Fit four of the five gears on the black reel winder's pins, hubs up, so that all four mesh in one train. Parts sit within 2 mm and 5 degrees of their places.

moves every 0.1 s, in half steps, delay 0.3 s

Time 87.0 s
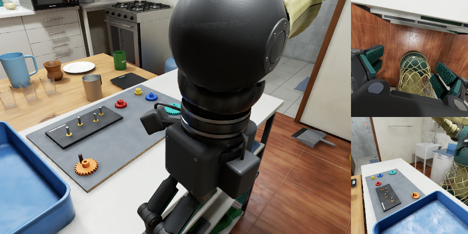C533 R512569296500600499576500565112e595480378

hold
B503500500
B512500500
B523500500
B533500500
B542500500
B551500500
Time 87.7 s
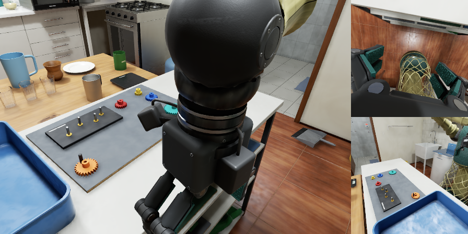C533 R509569299500600500576500565112e592480382

B557500500
B561500500
B562500500
B562500500
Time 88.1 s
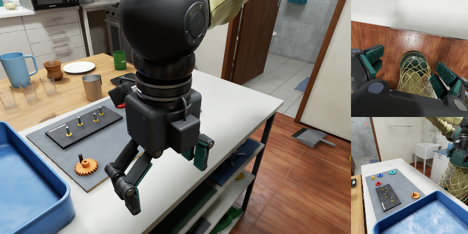C533 R497569313500600500576500565112e582480393

B559500500
B553500500
B546500500
B538500500
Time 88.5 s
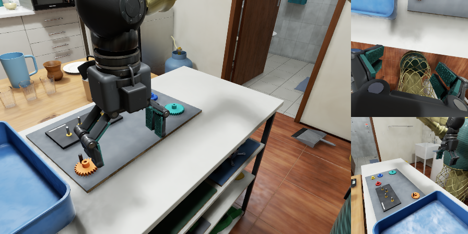C533 R480569334500600499576500565112e565480413

B527500500
B515500500
hold
hold
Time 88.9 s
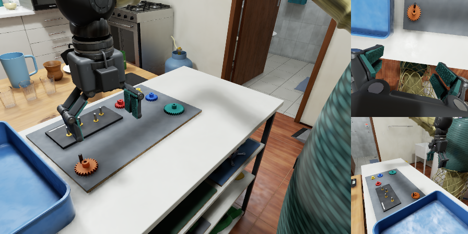C533 R467569348500600499576500565112e552480428

hold
hold
R511508534500502500460
R523512566500506500460
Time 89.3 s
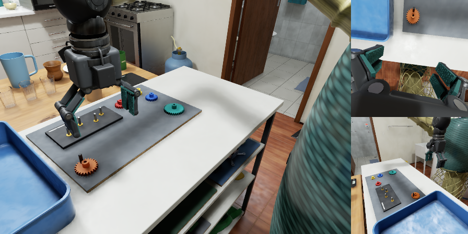C533 R466569349500600499576500565112e549480431

R532516589500508500460
R532520596500508500460
R532522596500508500470
R533522594500510500500
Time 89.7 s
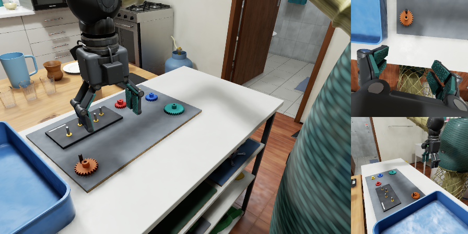C533 R470571359500600499578500562087e554481436

R534522597501510498500
R532522596501508498500
R532524596501508498500
R532524593502508501500
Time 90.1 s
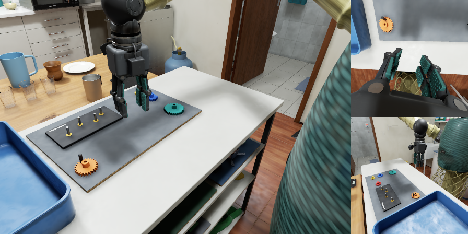C533 R477576380500600499582501557046e569485447

R533526594502510501500
R533526594501510498500
R531526595501508498500
R531528595503508499500
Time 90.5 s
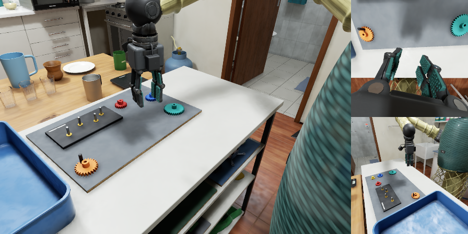C533 R484581401500600499586501552046e584490456

R533532594502508501500
R532534593500508500500
R531536590501510498500
R531540590503510499500
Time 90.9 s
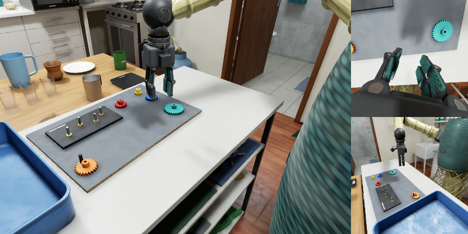C533 R491587421500600500589500546046e598495462

R529544586502508501500
R528552581500508500500
R521558562501508498500
R512556539503506499500
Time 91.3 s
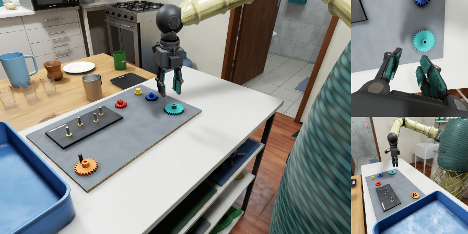C533 R498596441500600500592500540046e610501466

R505534518
hold
hold
hold
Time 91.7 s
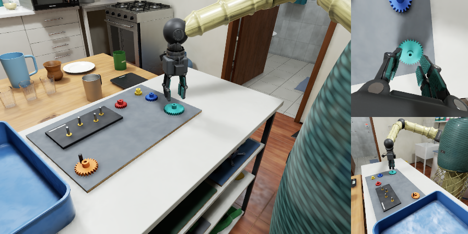C533 R503608453500600500594500535046e615508469

hold
hold
hold
R498498499
hold
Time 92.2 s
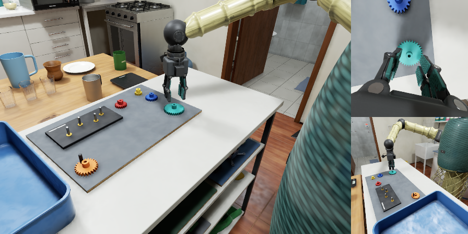C533 R503608454500600500594500535046e615509469

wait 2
R500520500
R499540502
R497546501
R498538499500500500490
R501526498
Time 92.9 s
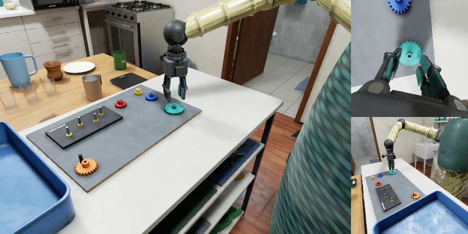C533 R503609454500600500594500535046e614509469

R500514500
R498508499
hold
hold
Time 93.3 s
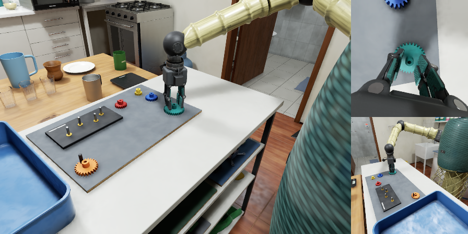C533 R502618454500600500594500535036e612513470

R501498498500500500464
hold
hold
hold
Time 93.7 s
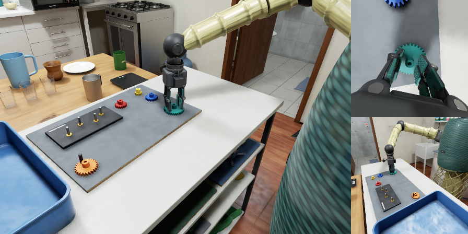C533 R502619454500600500594500535036e612514470

hold
hold
hold
hold
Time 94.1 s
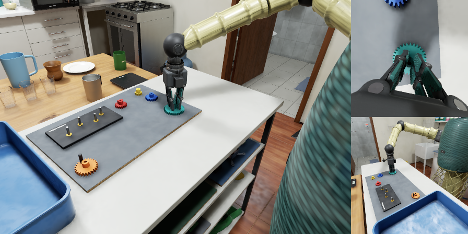C533 R502619454500600500594500535015e612514470

R498462499
R492426497
R471414486
R445428475
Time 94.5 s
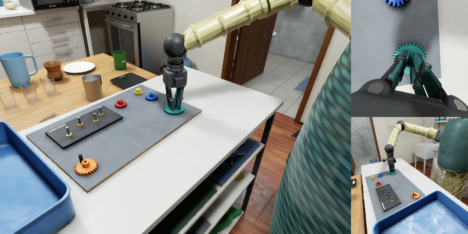C533 R502618454500600500594500535015e612514470

R420458468
R409482463
R407496460
R406496461
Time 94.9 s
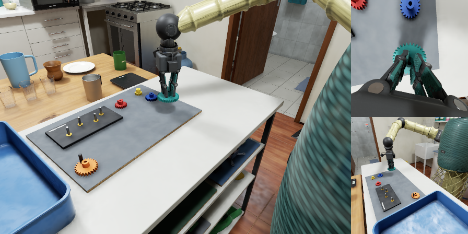C533 R494602450500600500594500535015e609506468

R406498461
R406500461
R406500461
R404498460
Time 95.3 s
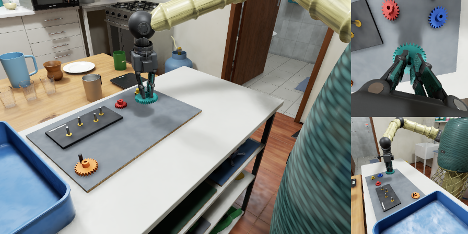C533 R473601442501600500594499535015e588505463

R407500460
R407500460
R406500461
R406500461
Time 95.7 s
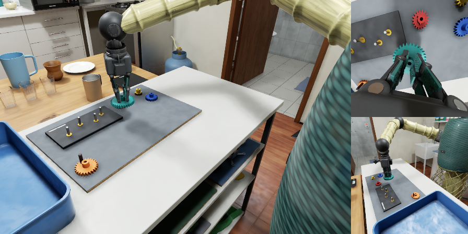C533 R453601434501600500594499535015e568507456

R407504462
R410506462
R432514472
R461520483
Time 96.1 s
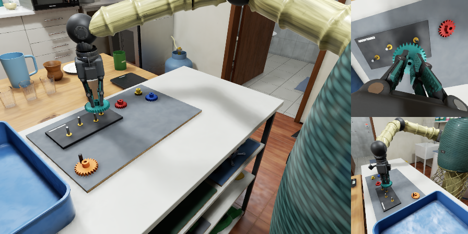C533 R432601426501600500594499535015e549511446

R483522496
R497520501
hold
hold
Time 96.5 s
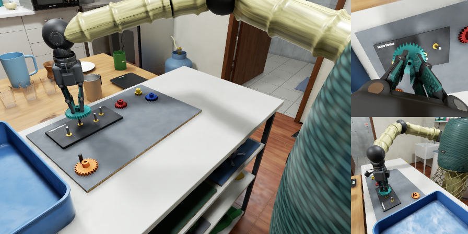C533 R420604420501600500594499535015e536517437

hold
hold
R500500500
hold
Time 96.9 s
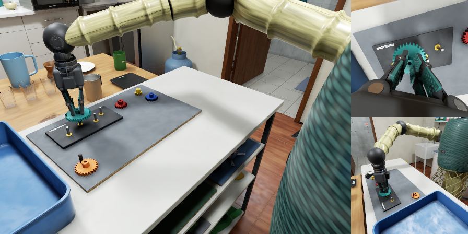C533 R420606420500600500594500535015e535519437

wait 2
R500502500
R498504499
R497508498
R498510499
R500514500
R500514500
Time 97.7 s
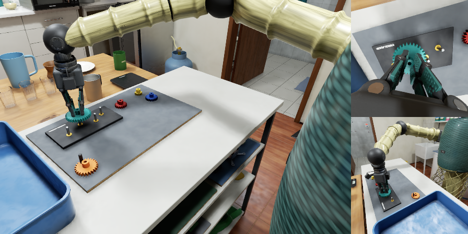C533 R419607420500600500594500535015e535519437

R500510500
hold
hold
R502512501
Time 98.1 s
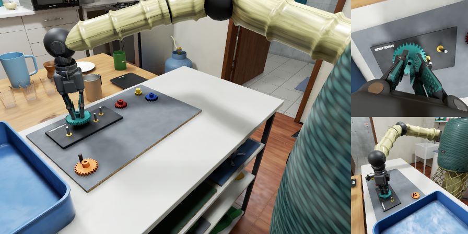C533 R419610420500600500594500535015e534521437

R500526500
R500528500
R500520500
R500510500
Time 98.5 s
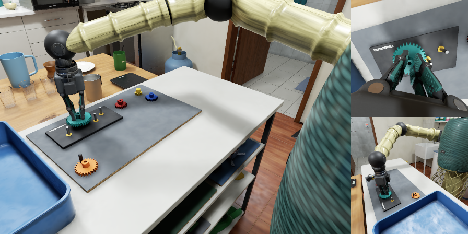C533 R419612420500600500594500535015e534521437

R500504500
hold
hold
R500504500500500500513
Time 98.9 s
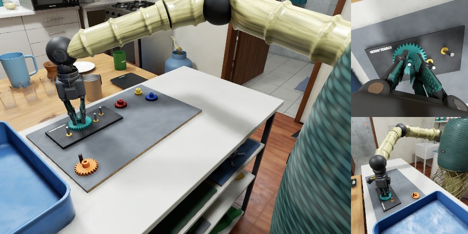C533 R419615420500600500594500535015e534524437

hold
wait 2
R501498498
hold
hold
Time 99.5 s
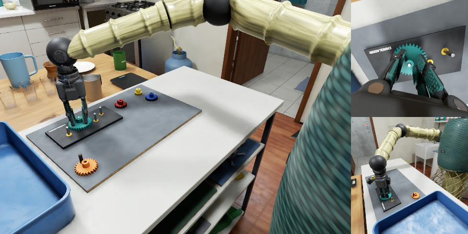C533 R419616421500600500594500535028e534524437

R502468501500502500518
R504438508
R523438537500502500500
R546462569500504500500
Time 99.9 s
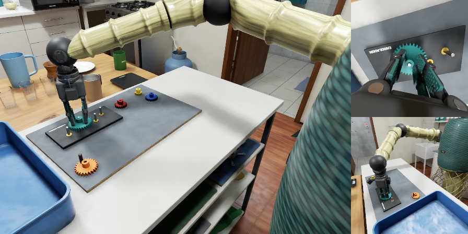C533 R419616420500600500594500535028e534524437

R557482588499506502500
R559494592498508499500
R560500590498508499500
R557500591500506500500
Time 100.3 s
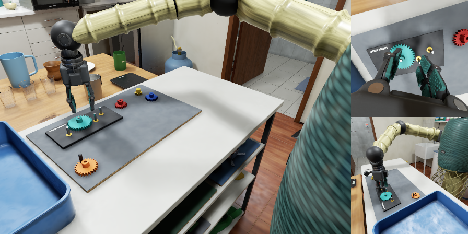C533 R424605428500600500594500533046e541518441

R559500592500506500500
R561500593501508498500
R559500592501508498500
R557500591500506500500
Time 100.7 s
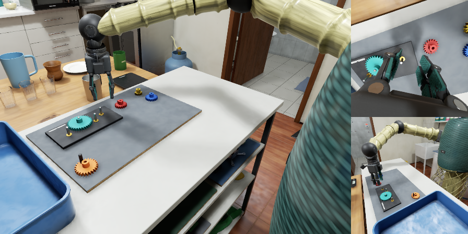C533 R437604448499600500596501528046e554517451

R559502592500506500500
R558506589500506500500
R548516575501506498500
R536524558501506498500
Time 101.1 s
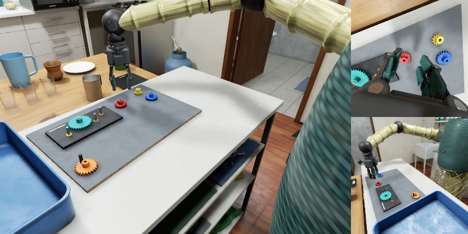C533 R450604468500600500597500523046e567518459

R519518529
R506506509
hold
hold
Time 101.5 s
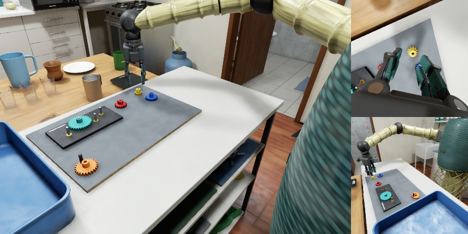C533 R461608485500600500598500519046e576521463

hold
hold
R500518500
R499538502
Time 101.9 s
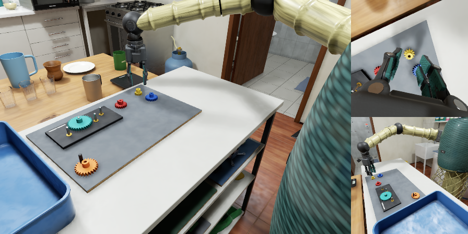C533 R462609486500600500598500518046e576521463

R499544502
R500536500500500500490
R500524500
R498514499
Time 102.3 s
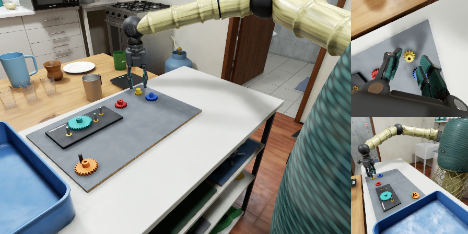C533 R462614486500600500598500518046e576523463

hold
hold
R501500498500500500464
hold
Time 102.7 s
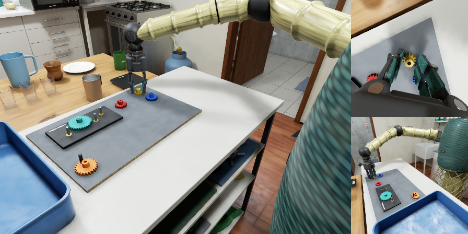C533 R461619486500600500598500518036e575526463

hold
hold
hold
hold
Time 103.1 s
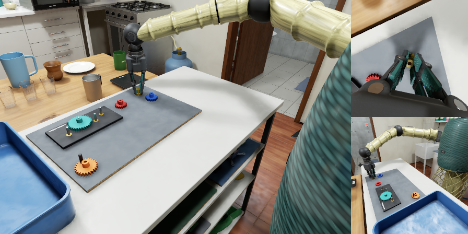C533 R462619486500600500598500518015e575526463

R499462497e502472497
R496426492
R486410471
R474428445
R461458426
R456484415
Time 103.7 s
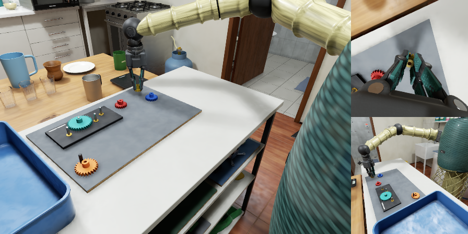C533 R461611486500600500598500518015e575521463

R456496408
R454498407
R456498408
R452500406
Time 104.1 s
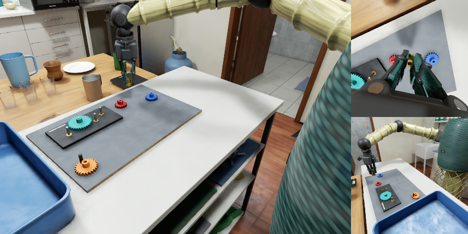C533 R452601469500600500598500518015e568514458

R452500406499502502500
R454500410
R454502410
R458508415
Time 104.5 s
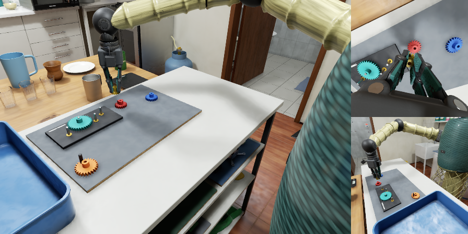C533 R444601451500600500598500518015e560513454

R470516437
R481522463
R493522486
R498518496
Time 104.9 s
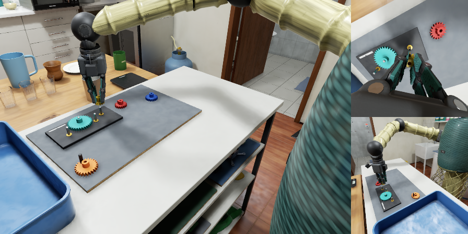C533 R434602432500600500598500517015e550513447

R500508500
hold
hold
R500502500
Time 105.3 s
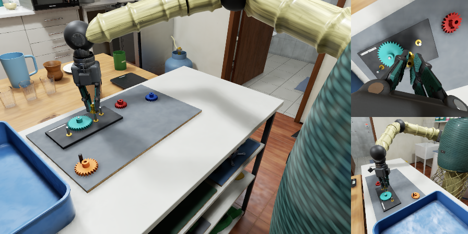C533 R431606427500600500598500517015e546515445

R500506500500502500500
R500508500
R500508500
R501512498
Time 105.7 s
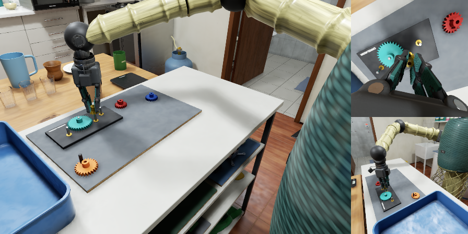C533 R431607427500600500599500517015e546516445

R501514498
R500510500
hold
hold
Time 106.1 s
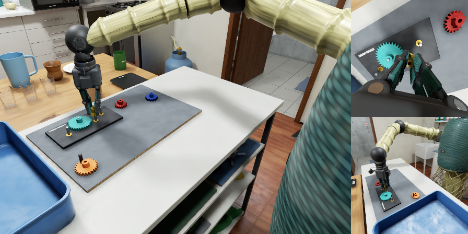C533 R431609427500600500599500517015e546517445

R500512500
R500526500
R500530500
R500522500
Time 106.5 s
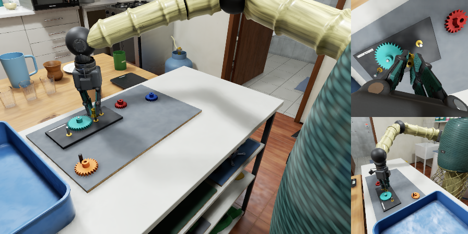C533 R431610427500600500599500517015e546517445

hold
hold
R500502500
hold
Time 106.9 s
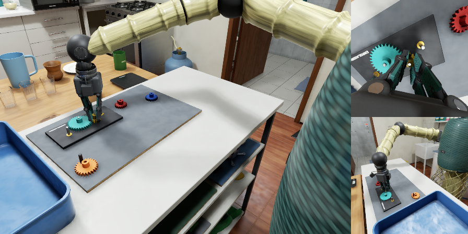C533 R431615427500600500599500517015e545520445

R500502500500500500513
hold
hold
hold
hold
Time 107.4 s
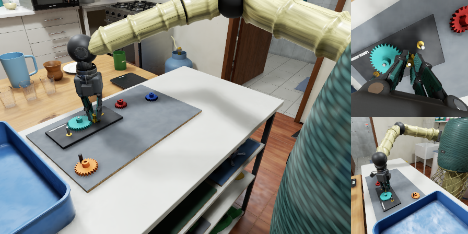C533 R431616427500600499599500517021e545520446

R501500498
hold
R500500500
hold
R500494500500500500518
R500472500
R502450504
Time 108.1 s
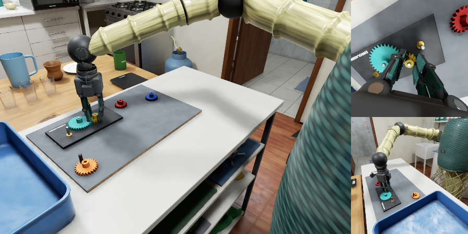C533 R431616427500600500599500517028e545521446

R514444529
R531456559
R539478581e546484528
R542494588500498500500
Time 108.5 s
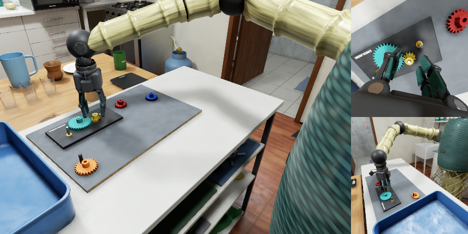C533 R431610427499600500599501517046e546518446

R542500585
R541506583501498498500
R534516571
R526524555
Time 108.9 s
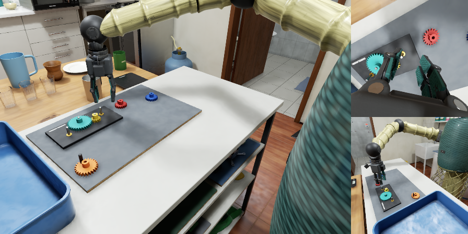C533 R439604443499600500599501517046e556514451

R513518530
hold
hold
hold
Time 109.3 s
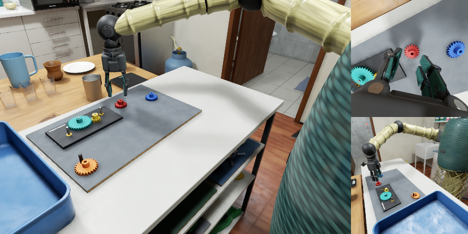C533 R447608458500600500598500518046e563517456

hold
hold
R499518497500512500500
R499536497500524500500
R498542499500528500500
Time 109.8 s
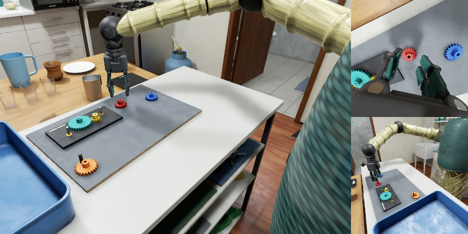C533 R447609460500600500598500518046e563517457

R498536499500526500490
R499526497500518500500
R500518500500508500500
hold
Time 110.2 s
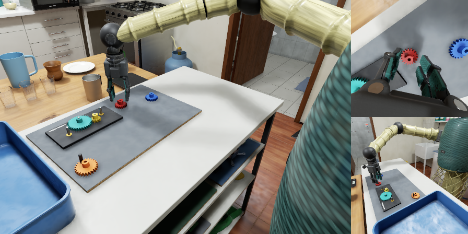C533 R447615459500600500600500504046e562520456

R500504500500502500500
R501500498500502500464
hold
hold
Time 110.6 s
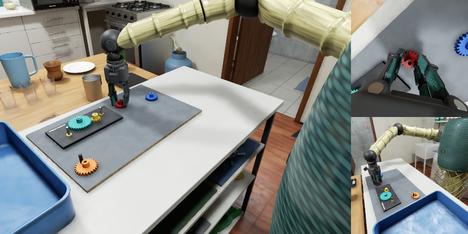C533 R447619459500600500600500496036e561522456

hold
hold
hold
R498462499500496500500
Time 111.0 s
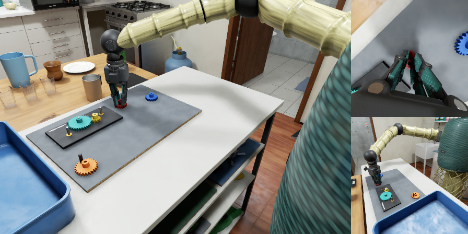C533 R447619459500600500600499495016e561522456

R496428495500490500500
R486416474502484501500
R474430452500478500500
R461456433500474500500
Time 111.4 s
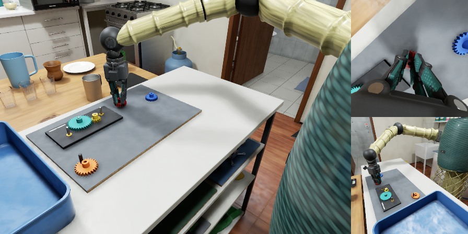C533 R447614459500600500600500497016e561521456

R453480423500474500500
R449496414500474500500
R449498414500474500500
R451500415500474500500
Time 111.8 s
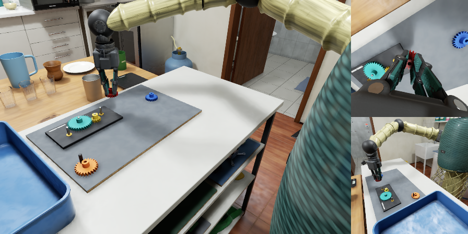C533 R441601448500600500599500514015e559514453

R451500415500474500500
R451500415500474500500
R450500416500474500500
R450504416499474502500
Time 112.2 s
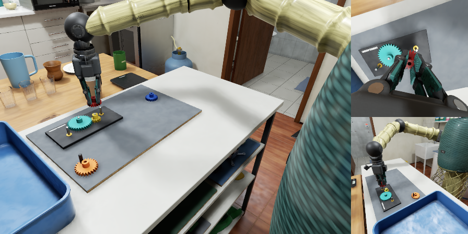C533 R428601427500600500594500535015e544515444

R455508420499476502500
R468516443500482500500
R482520469500488500500
R493520488e491506492
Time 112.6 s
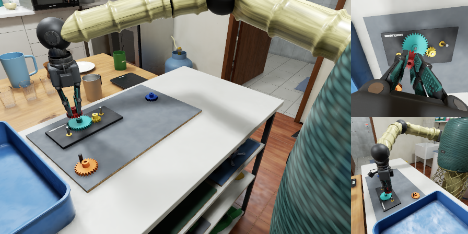C533 R419602411500600500586500551015e535517437

R499518497
R502510501
hold
hold
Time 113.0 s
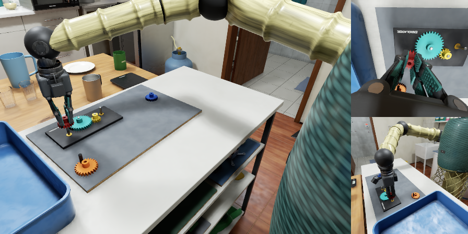C533 R415606405500600500582500557015e529520431

hold
R499502497
R499504497502502501500
R500508500
R500508500
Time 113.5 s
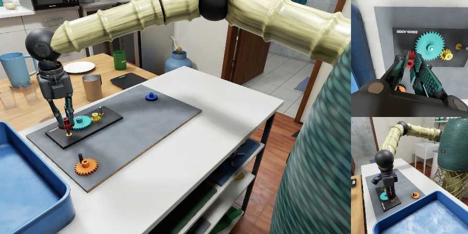C533 R415607405500600500582500557015e529520432

R500512500
R500514500
R500510500
hold
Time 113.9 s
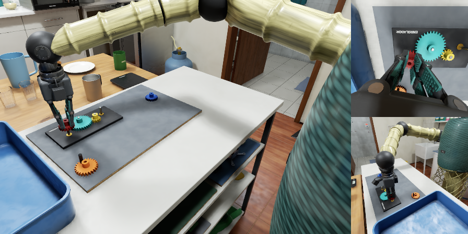C533 R415609405500600500583500556015e529520431

hold
R501512498
R501526498
R500528500
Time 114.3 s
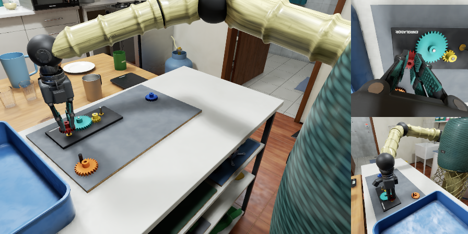C533 R415610405500600500583500556015e529522432

R500522500
R500512500
hold
hold
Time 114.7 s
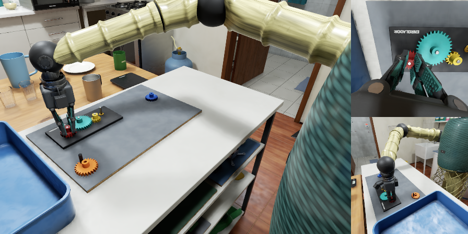C533 R415616405500600500583500556015e528525431

R500502500500500500512
hold
R500502500
hold
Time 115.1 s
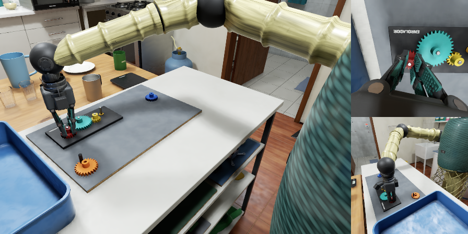C533 R415616405500600500583500556019e528525431

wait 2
R501468498500500500518
R506438492500498500500
R526440464500488500500
R549462434498476499500
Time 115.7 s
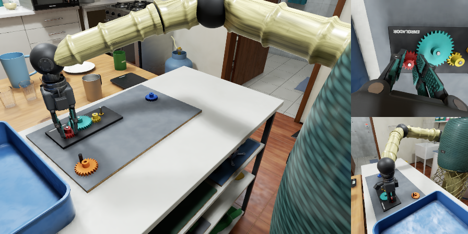C533 R415616405500600500583500556028e528525431

R563482417498470499500
R565494413500470500500
R566502412501470498500
R565504413499470497500
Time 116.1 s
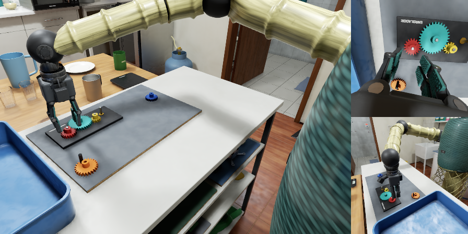C533 R421605398500600500577500564046e532517433

R555516424498472499500e503490499
R543526442498478499500
R524520468498486499500
R507506490
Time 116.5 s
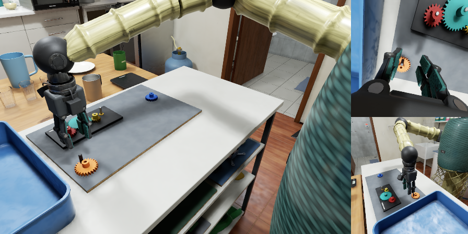C533 R435605379500600501561500579046e536512435

R501500498
hold
hold
hold
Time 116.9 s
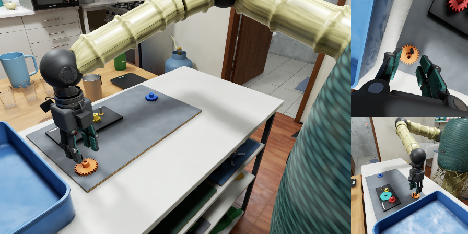C533 R440608371499600500552500586046e535512435

hold
R498500499
hold
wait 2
R501520498500508500500
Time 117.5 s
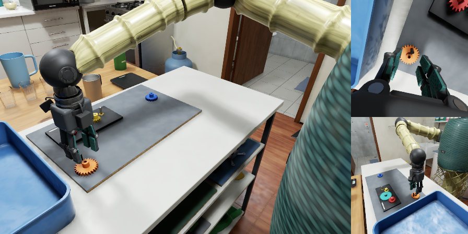C533 R440608371500600500552500585046e535512435

R502540497500514500500
R501544498501514498500
R500536500500512500490
R501524498500508500500
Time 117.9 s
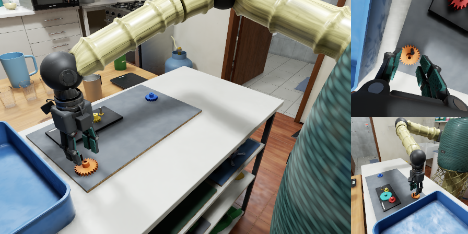C533 R440611371500600500555500583046e535513435

R503516499500504500500
R500508500
hold
hold
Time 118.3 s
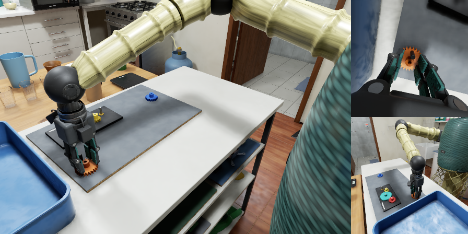C533 R441618371500600500561500579036e533516435

R500500500500500500464
hold
hold
hold
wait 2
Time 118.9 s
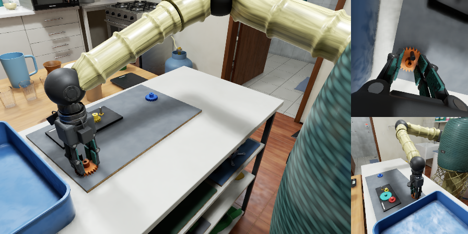C533 R440619371500600500562500579036e533517435

hold
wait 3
R500460500500506500500
R500424507500510500500
R498414532500518500500
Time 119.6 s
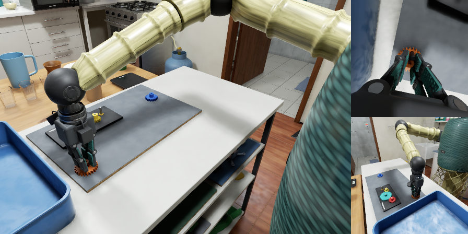C533 R441619371500600500562500579015e533517435

R493432560500524500500
R488460586500526500500
R488484598500528500500
R490496602500528500500
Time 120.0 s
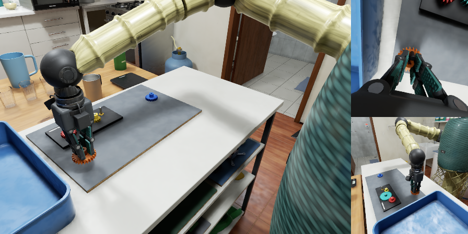C533 R440607373500600500568500574015e536510436

R487498602500526500500
R487500602502526501500
R487500602502528501500
R487498602502528501500
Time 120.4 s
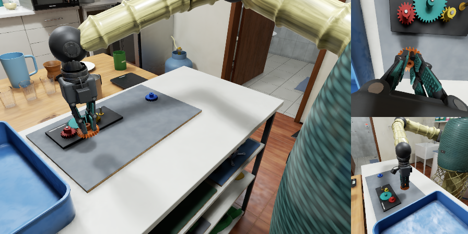C533 R438601394500600500581500558015e544509441

R488498600500528500500
R488502600500526500500
R489508596502524501500
R492516569503520499500
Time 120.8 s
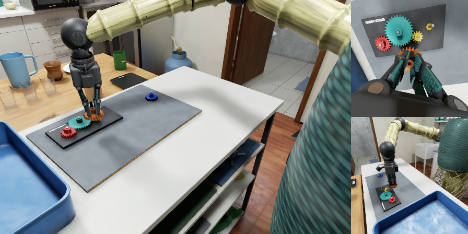C533 R435601416500600500591500540015e548511445

R495520540503514499500
R496520514502506501500
R499518502
R501512498
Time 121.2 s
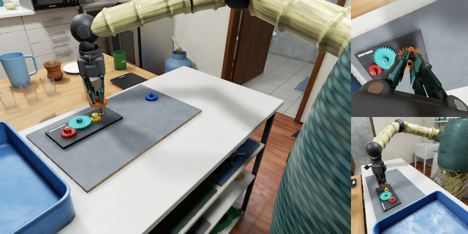C533 R433603436500600499597500523015e550515448

hold
hold
R500500500
R500504500
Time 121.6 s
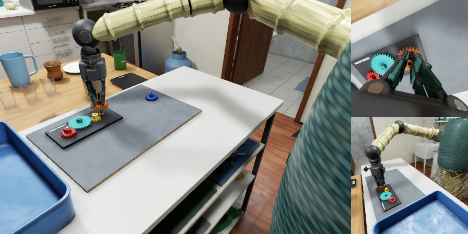C533 R433607438500600500598500520015e549517448

R500506500
R500508500
R501510498
R501514498
hold
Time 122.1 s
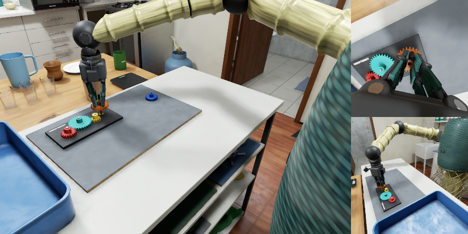C533 R433608438500600500598500520015e549518448

R498502499
hold
hold
R500512500
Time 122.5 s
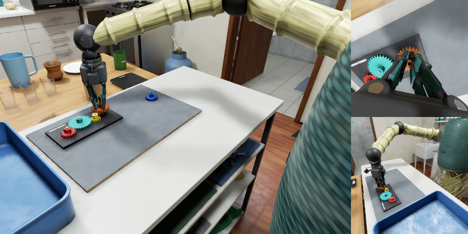C533 R433610438500600500598500521015e549519448

R500526500
R500528500
R500522500
R500512500
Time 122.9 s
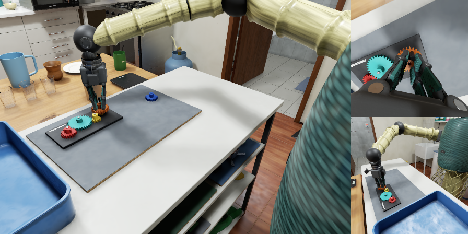C533 R433612438500600500598500521015e549520448

hold
hold
R500502500500500500513
hold
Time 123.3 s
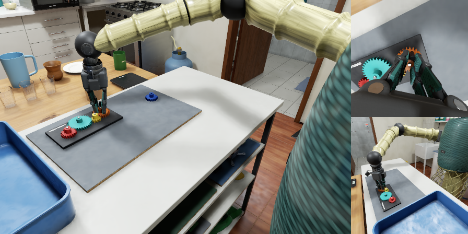C533 R433616438500600500598500521015e548522448

hold
hold
hold
hold
hold
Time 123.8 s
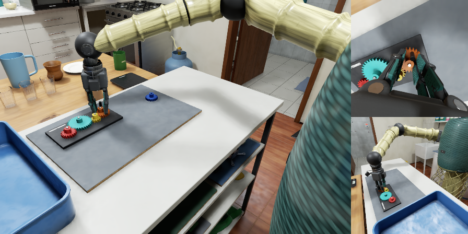C533 R433616438500600500598500520028e548522448

R501466498e502474497
R501432498
R499412497
R499412497500500500540
R500424500500500500540
R500438500500500500540
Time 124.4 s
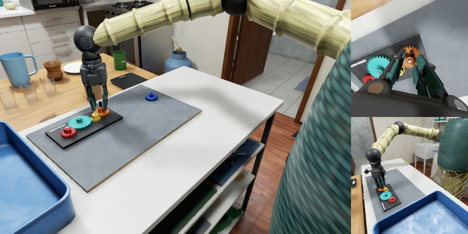C533 R433609438500600500598500520028e549517448

R500464500500500500540
R500488500498500499540
R500502500499500497529
hold
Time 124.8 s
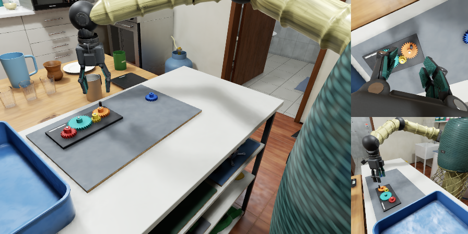C533 R433593438499600500598500521071e551509447

hold
hold
R500500500
hold
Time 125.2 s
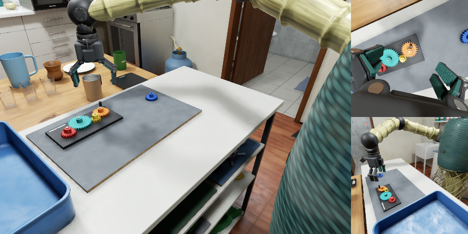C533 R433591438500600500598500521112e551509447

hold
hold
hold
hold
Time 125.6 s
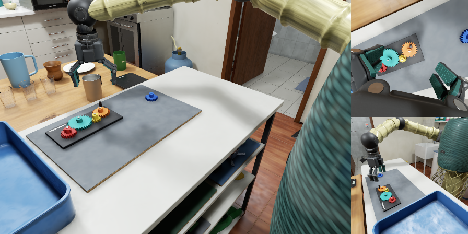C533 R433591438500600500598500521112e551509447

hold
hold
hold
hold
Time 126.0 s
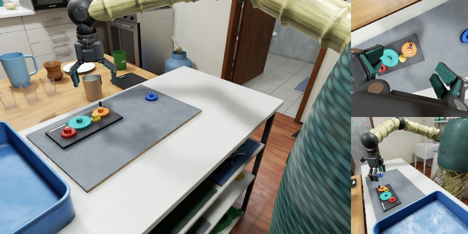C533 R433591438500600500598500521112e551509447

hold
hold
hold
hold
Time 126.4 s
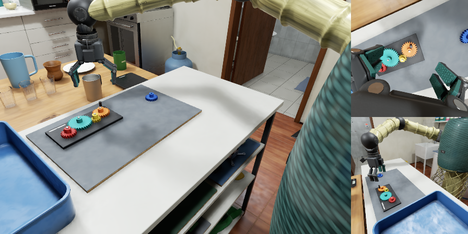C533 R433591438500600500598500521112e551509447

done
